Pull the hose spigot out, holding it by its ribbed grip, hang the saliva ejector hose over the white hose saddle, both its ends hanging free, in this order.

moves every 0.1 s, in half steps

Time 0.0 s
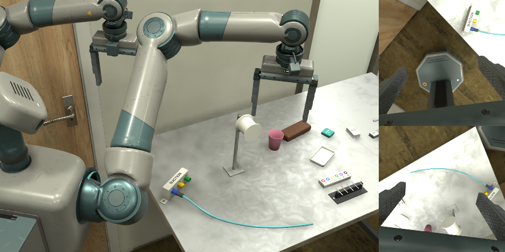C539 R564696503500600500402500519128e482642517 L449703549500600500598500481128e365653547

R496498498500500500460 L496498498
R494502499500498500460 L492496498
R490510502502496501460 L487490500
R481526506504492502460 L474482502
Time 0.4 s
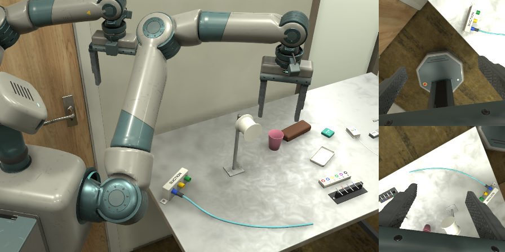C539 R564697503500600500402500518088e481643517 L448703549500600500598500481128e365653547

R473542513506488501460 L459472505
R459564521508480502481 L441460509
R448584529512474504500 L423448513e437476496
R439600534513470505500 L407438518e421458483
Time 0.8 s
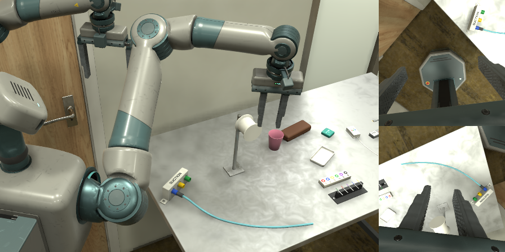C539 R559706507498600504400498509040e477645520 L440697551500600500598500481128e357650547

R436610536513468505500 L399432519e414456479
R433614537513466505500 L398430518e415454473
R431616536515466506500 L399432516e419456469
R431618536515466506500e473530522 L408438515e427458466
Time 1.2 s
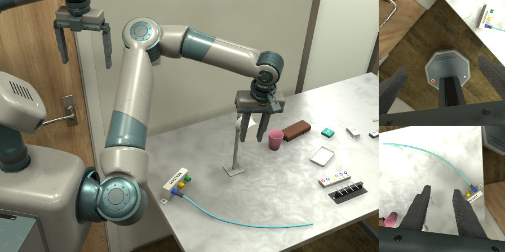C539 R547728514493599512401494487040e471649524 L422685555500600500598500481128e343642542

R431618536515466506500e477532522 L423446513e440460464
R433618537515464506500e483536523 L441458509e457470470
R433618537515464506500e487542525 L459472505e472482481
R433616537515466506500e490548527 L474482502
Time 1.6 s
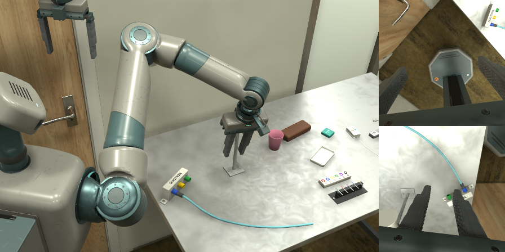C539 R536747520486597518406493467040e467655527 L412679556500600500598500481128e334637537

R432616539515466506500e492552528
R431616536515466506500e497556528
R431618536515466506500e498562529
R432618534515466506500e500568530
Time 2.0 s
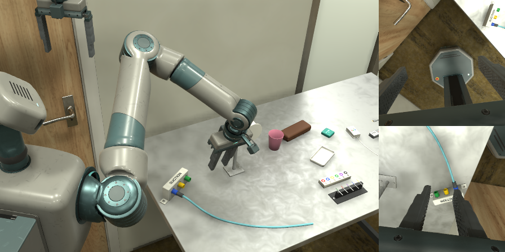C539 R525767526479595523415493449040e466663531 L412678557500600500598500481128e333636536

R431616536515464506500e501572528
R431616536515464506500e501576528
R431616536515466506500
R432614534515466506500
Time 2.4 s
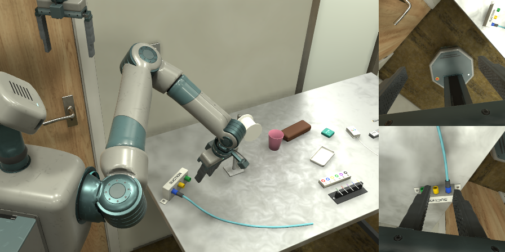C539 R515784532471593525425495434040e467675536 L412678557500600500598500481128e333636536

R435612533515468506500
R441600530515470506500
R448586525513474505500
R461564518510480503500
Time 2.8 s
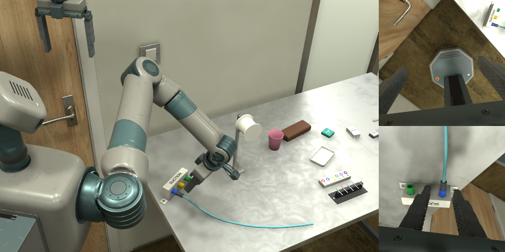C539 R505802537464589526438498421040e466689539 L412678557500600500598500481128e333636536

R471546512506486501500
R483526507504492500500
hold
hold
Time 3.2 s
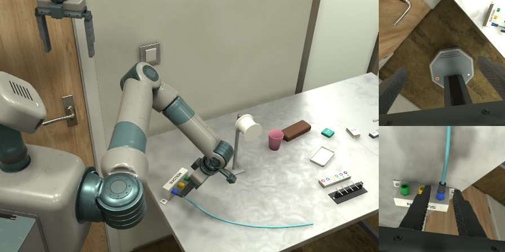C539 R501808539461588526444500417040e465694540 L412678557500600500598500481128e333636536

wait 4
R499496497 L497498496
hold
hold
hold
R499500497
R496506500
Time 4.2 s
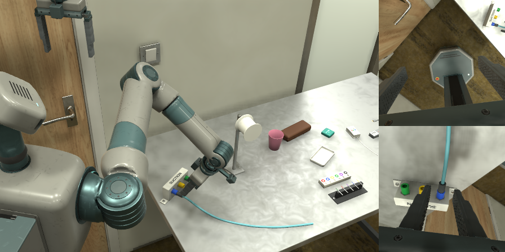C539 R501808539461588527444500417040e465694540 L411678557500600500598500481128e333636536

R492514502
R485530508
R477544513
R472552515e489536503
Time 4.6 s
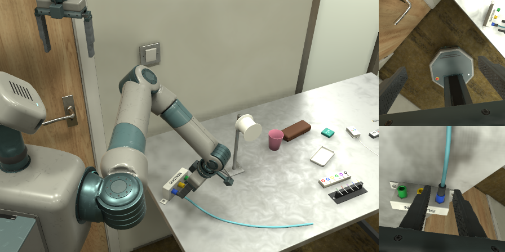C539 R499813540461588526444500417040e464697541 L411678557500600500598500481128e333636536

R472554515
R477546513
R482538509
R487526507
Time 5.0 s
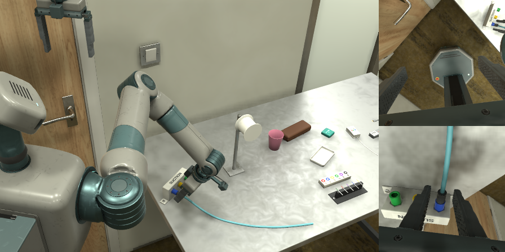C539 R495821543461588526444500417040e462702541 L411678557500600500598500481128e333636536

R492516502
R495508502
hold
hold
hold
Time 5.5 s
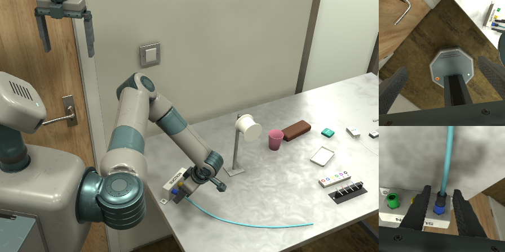C539 R494823543461588527444500417040e462704541 L411678557500600500598500481128e333636536

R501498498500502500460
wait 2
R499498497
hold
R502498496
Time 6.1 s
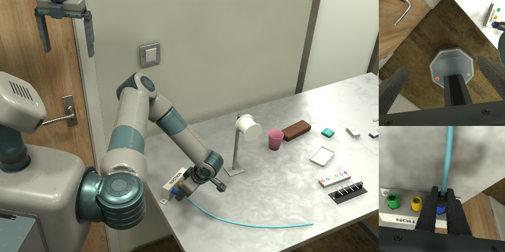C539 R494823543462588527443500418014e462704541 L411678557500600500598500481128e333636536

R506498494
R510498489
R517498484 L500498496
R528498476
R539498469
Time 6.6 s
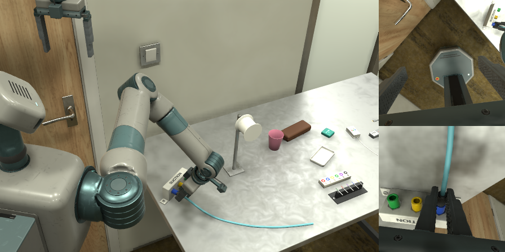C539 R495823543461588527443500418014e463704541 L411678557500600500598500481128e332636536

R546494465499498497500 L504496493
R543488466501498498500 L506498494
R536474474504494497500 L501498498
R532456478506492497500
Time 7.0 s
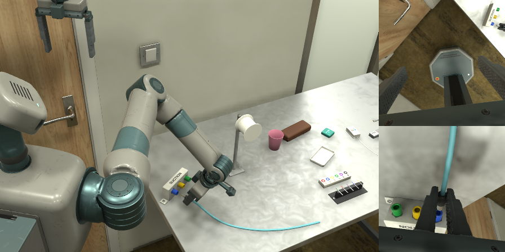C539 R503821537462588527444501417014e469705541 L412678556500600500598500480128e333636536

R533434484510486494500 L496500500
R543418487513482493500
R554404492516478491500e530440491 L498498495
R564396498520474488500e536432487
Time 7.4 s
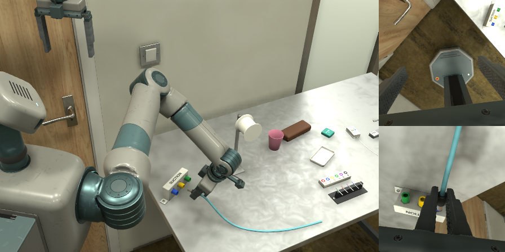C539 R509809536463588529452509413014e473697540 L411678557500600500598500481128e333636536

R573390503521470486500e542430484
R580388506524466485500 L499498497
R587388510524464485500
R591390512526464484500
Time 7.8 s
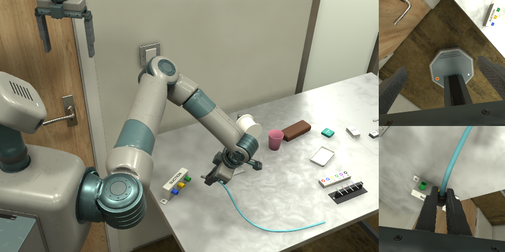C539 R520794537464587533467522408014e480686537 L412678556500600500598500481128e333636536

R593390513526464484500
R594390511526464484500
R595390514526464484500
R592388515527466483500
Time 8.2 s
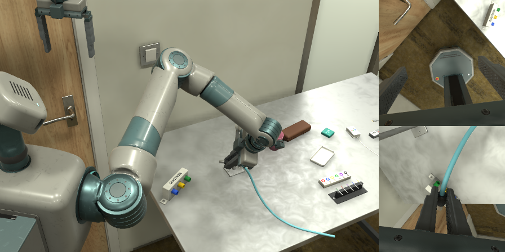C539 R538774540464585539492539408014e490676532 L412678556500600500598500481128e333636536

R585388523527466483500
R578388528527464483500
R569388536527464483500 L496498498
R562390542526464484500
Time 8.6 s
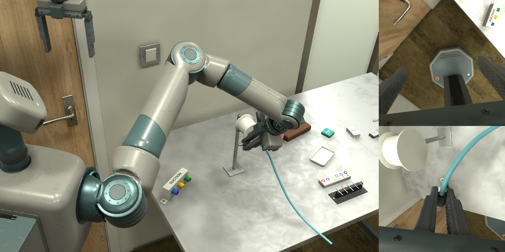C539 R550758543463582543511550414014e499668526 L412678556500600500598500481128e333636536

R549392549526466484500
R539396555526468484500
R528402558525470486500
R520408560524470485500
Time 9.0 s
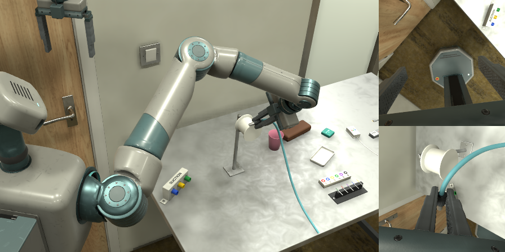C539 R559739553460578548534561428014e504661521 L412678556500600500598500481128e333636536

R509416559521472486500
R502424560520476488500
R494434558516480491500
R488442557515482492500
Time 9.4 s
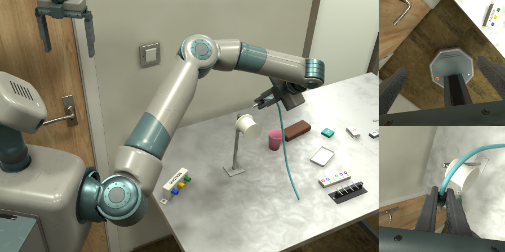C539 R561727563458576550548565441014e506658518 L412678556500600500598500481128e333636536

R485450553513484493500
R482458547513488493500
R482468538509490496500
R481476531506492497500
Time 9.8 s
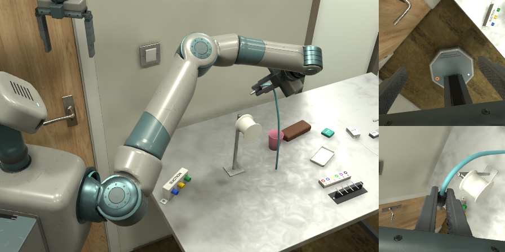C539 R559720571457574551554567449014e505656518 L412678556500600500598500481128e333636536

R483482523504494497500
R487488516504498497500
hold
R495494502503500499500
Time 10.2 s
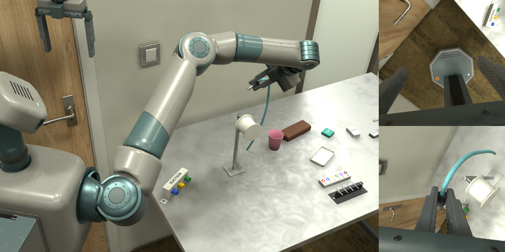C539 R556718575456574552557567452014e504656518 L412678556500600500598500481128e333636536

hold
R496496498
hold
hold
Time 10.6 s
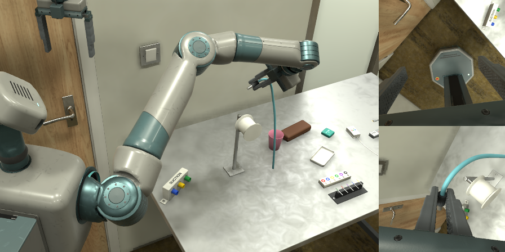C539 R556718575456573552557568453014e504656518 L412678556500600500598500481128e333636536

hold
hold
R495496497
hold
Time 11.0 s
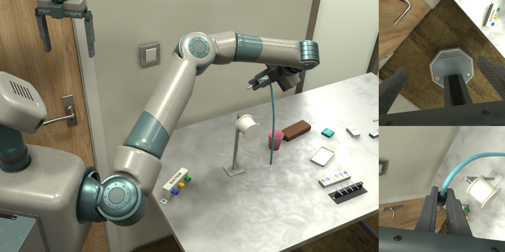C539 R556718575456573552557568453014e504656518 L412678556500600500598500481128e333636536

hold
hold
hold
R496498498
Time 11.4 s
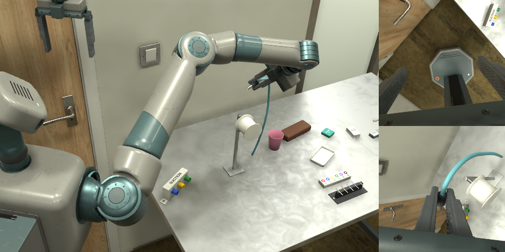C539 R556717575456573552557568453014e504656518 L412678556500600500598500481128e333636536

hold
hold
hold
hold
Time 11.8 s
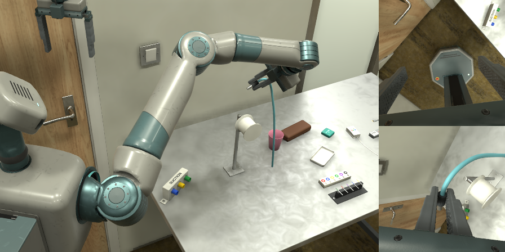C539 R556718575456573552557568453014e504656518 L412678556500600500598500481128e333636536

hold
hold
hold
hold
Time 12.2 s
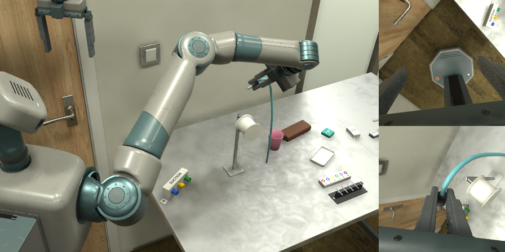C539 R556718575456573552557568453014e504656518 L412678556500600500598500481128e333636536

hold
hold
hold
hold
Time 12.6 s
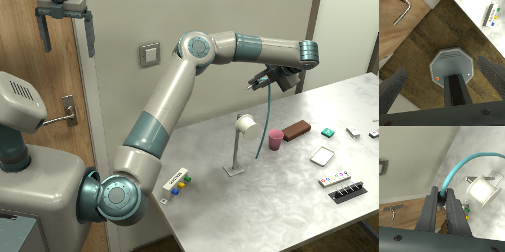C539 R556718575456573552557568453014e504656518 L412678556500600500598500481128e333636536

hold
hold
hold
hold
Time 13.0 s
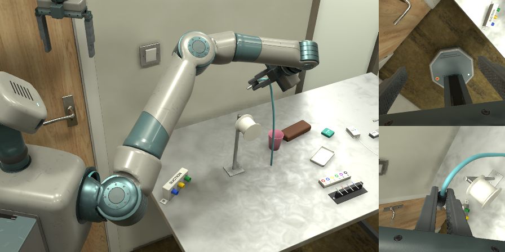C539 R556718575456573552557568453014e504656518 L412678556500600500598500481128e333636536

hold
hold
hold
hold
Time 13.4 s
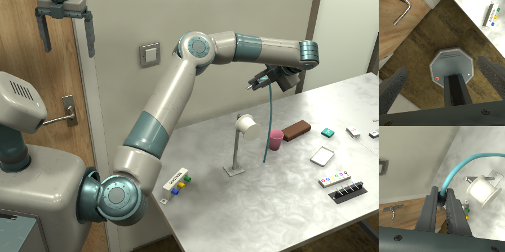C539 R556718575456573552557568453014e504656518 L412678556500600500598500481128e333636536

hold
hold
hold
hold
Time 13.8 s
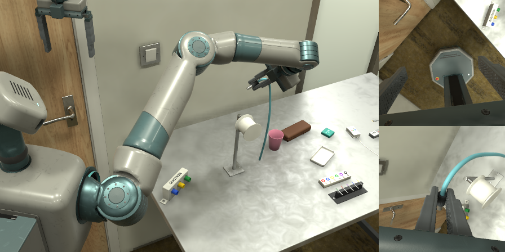C539 R556718575456573552557568453014e504656518 L412678556500600500598500481128e333636536

hold
hold
hold
hold
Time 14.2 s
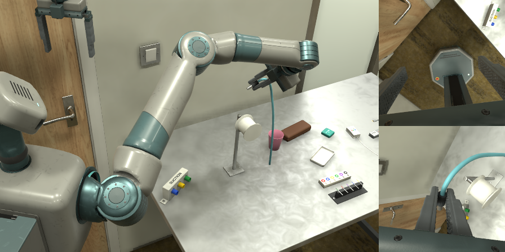C539 R556718575456573552557568453014e504656518 L412678556500600500598500481128e333636536

hold
hold
hold
hold
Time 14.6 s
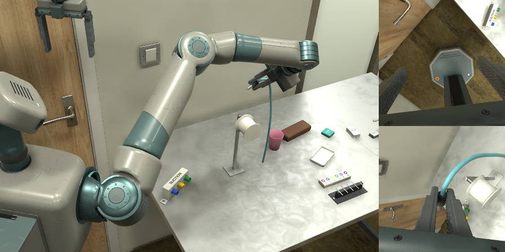C539 R556718575456573552557568453014e504656518 L412678556500600500598500481128e333636536

hold
hold
hold
hold
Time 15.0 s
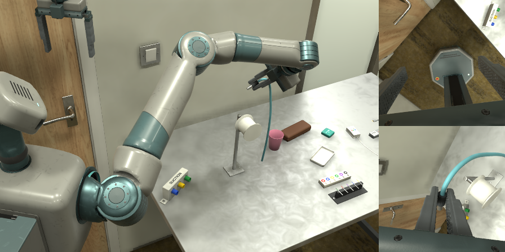C539 R556718575456573552557568453014e504656518 L412678556500600500598500481128e333636536

hold
hold
hold
hold
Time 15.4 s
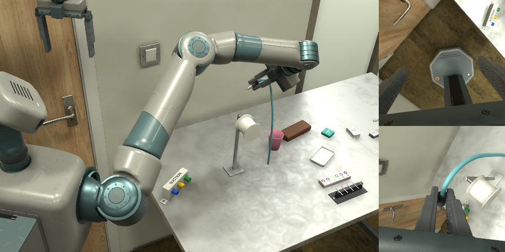C539 R556718575456573552557568453014e504656518 L412678556500600500598500481128e333636536

hold
hold
hold
hold
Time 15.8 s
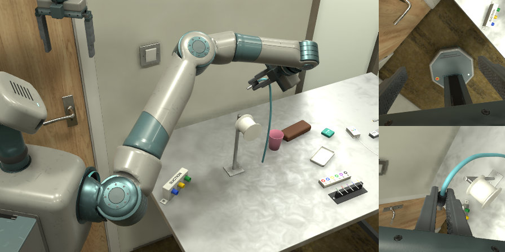C539 R556718575456573552557568453014e504656518 L412678556500600500598500481128e333636536

hold
hold
hold
hold
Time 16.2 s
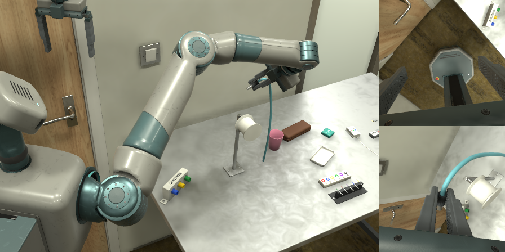C539 R556718575456573552557568453014e504656518 L412678556500600500598500481128e333636536

hold
hold
hold
R489498492
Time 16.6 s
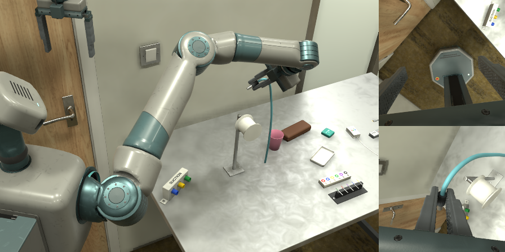C539 R556718575456573552557568453014e504656518 L412678556500600500598500481128e333636536

R481498485501500498500
R466500475500500496500
R451502465501500494500e446474508
R430508452502500492500
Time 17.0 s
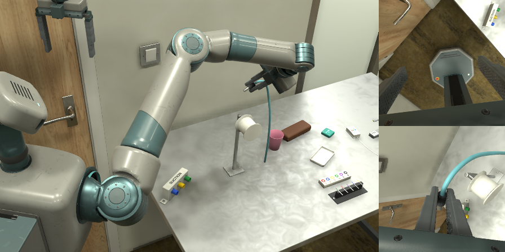C539 R552718572458573553558567453014e498653519 L412678556500600500598500481128e333636536

R415516443503498490500
R403530440505498487500
R400540440505498487500
R401556443506498485500
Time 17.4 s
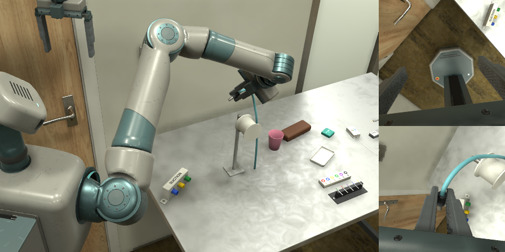C539 R538722563463574556562565456014e482648521 L412678556500600500598500481128e333636536

R405568448504498484500
R414582452505498482500
R423594457506500480500
R436604464509500480500
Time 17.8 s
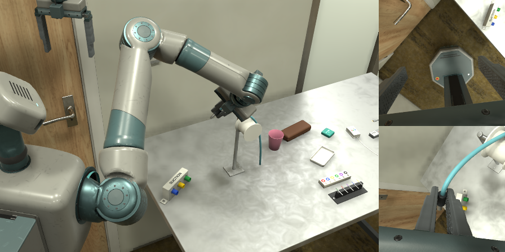C539 R524735555470575559568560458014e467650524 L411678556500600500598500481128e333636536

R448612470509500480500
R463618476509498480500e475570539
R475622482509498478500e487582541
R489626490509500478500e495592543
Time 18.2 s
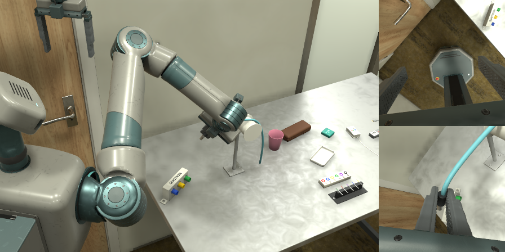C539 R517754552478575563575554462014e462661530 L411678557500600500598500481128e333636536

R501626498510500476500e503602542
R514626507510502476500
R527622514511500474500
R540616519511502474500
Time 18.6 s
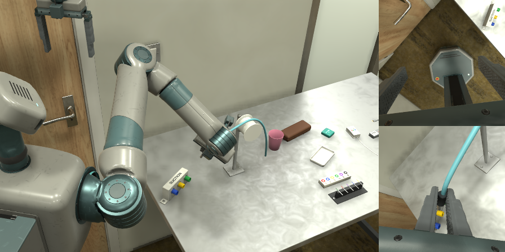C539 R518775553488573567582546465014e463678537 L411678556500600500598500481128e333636536

R550608524511500474500e524614524
R558596528511502474500e526602516
R561584530511502474500e527594510
R558570531511502479500e521584507
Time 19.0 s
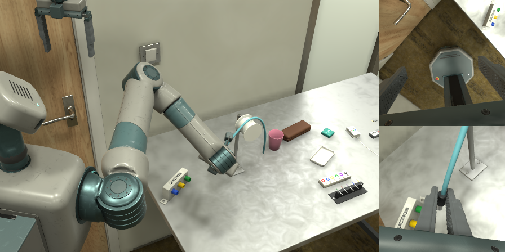C539 R526790557497570571587537467014e467695540 L411678557500600500598500481128e333636536

R555558529510502481500e523568503
R548544525508500484500e520558501
R539532521507500488500e515546501
R530520516505500491500e512530499
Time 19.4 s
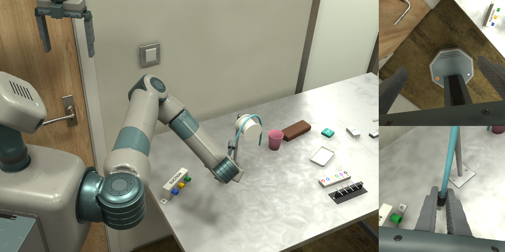C539 R534800562504566575590529469014e471706541 L412678556500600500598500481128e333636536

R519514510
R511506506502502496500
hold
hold
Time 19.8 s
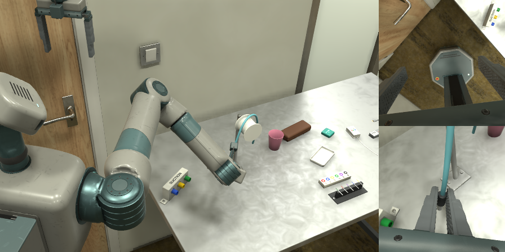C539 R538803564507565576591527469014e472708541 L412678556500600500598500481128e333636536

hold
R499498497
hold
hold
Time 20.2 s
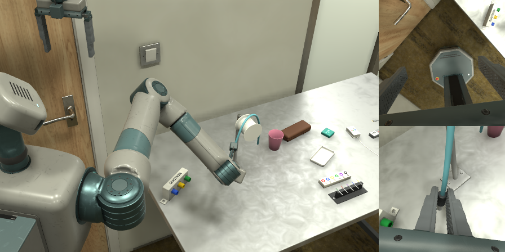C539 R538803564507565576591527469014e472708541 L411678556500600500598500481128e333636536

R502498496
hold
hold
hold
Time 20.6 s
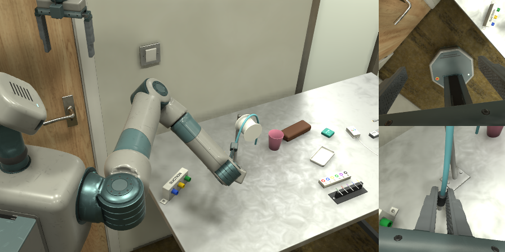C539 R538803563507565576591527469014e472708541 L411678556500600500598500481128e333636536

hold
hold
hold
hold
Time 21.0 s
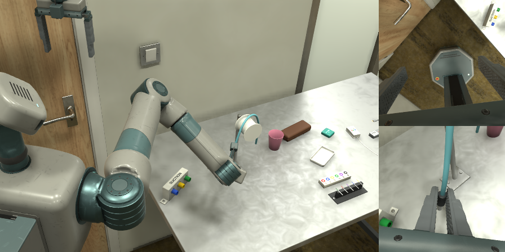C539 R538803563507565576591527469014e472708541 L411678556500600500598500481128e333636536

hold
hold
hold
hold
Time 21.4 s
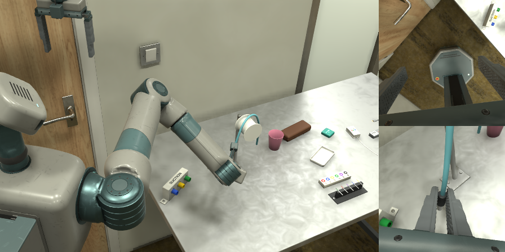C539 R538803563507565576591527469014e472708541 L411678556500600500598500481128e333636536

hold
hold
hold
hold
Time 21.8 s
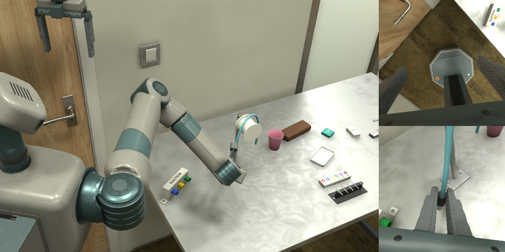C539 R538803563507565576591527469014e472708541 L411678556500600500598500481128e333636536

hold
R499496497500500500540
R499494493500500500540
R499488486500500500540
R497478476500500500540
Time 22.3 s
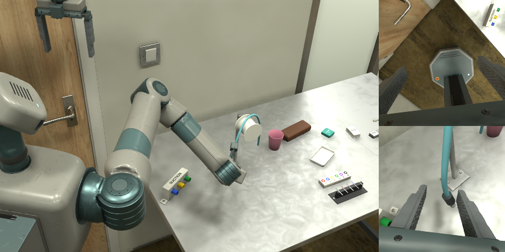C539 R538803563507565576591527469054e472708541 L411678556500600500598500481128e333636536

R495464463500500500540
R494450452500498500536
R492430446e505458498
R493410444e504442497
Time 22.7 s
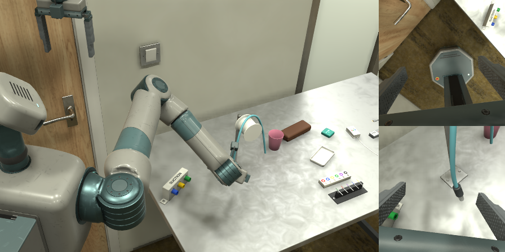C539 R537795556507565576591527469128e473704540 L411678556500600500598500481128e333636536

R494390452500500500500e498420495
R495374459e491406491
R495364466e487398486
R494358468e483394482
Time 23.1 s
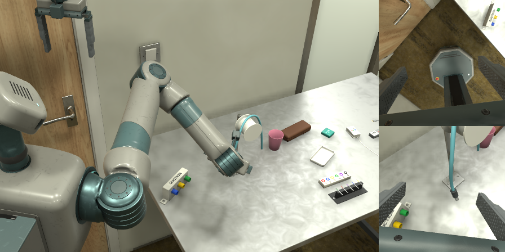C539 R537779550507565576591526469128e472690539 L412678556500600500598500481128e333636536

R496356469e478392477
R495358470e476392472
R496368473e476402469
R495382475e475414471
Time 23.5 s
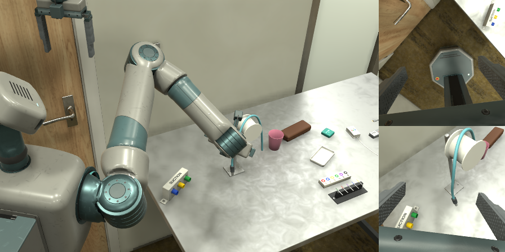C539 R536753544507565576591526469128e468672535 L411678556500600500598500481128e333636536

R497410480e481436476
R497436485
R498464490
hold
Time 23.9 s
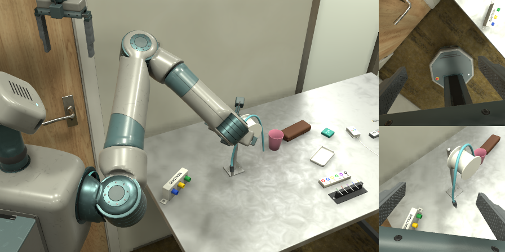C539 R536741542507565576591526469128e466663531 L411678556500600500598500481128e333636536

hold
hold
hold
hold
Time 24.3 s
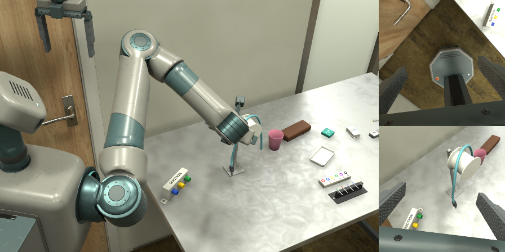C539 R536741542507565576591527469128e466662531 L412678557500600500598500481128e333636536

hold
hold
hold
hold
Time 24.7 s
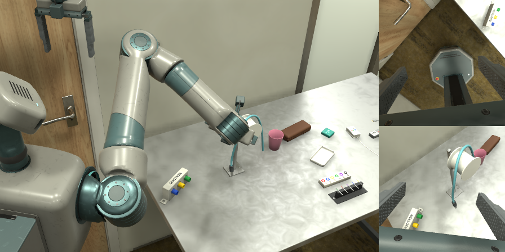C539 R536741542507565576591527469128e466662531 L411678556500600500598500481128e333636536

hold
hold
hold
hold
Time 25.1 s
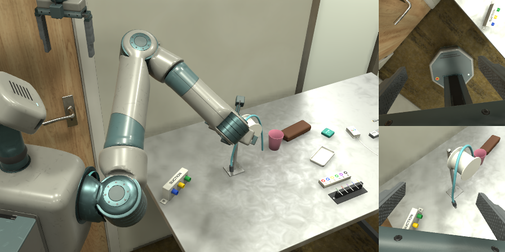C539 R536741542507565576591527469128e466662531 L411678556500600500598500481128e333636536

hold
hold
hold
hold
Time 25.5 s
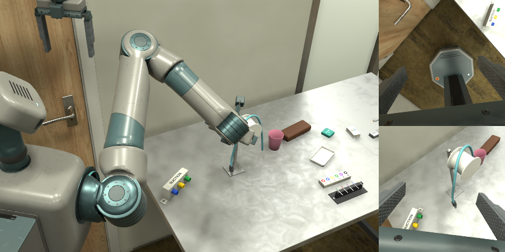C539 R536741542507565576591527469128e466662531 L411678556500600500598500481128e333636536

done
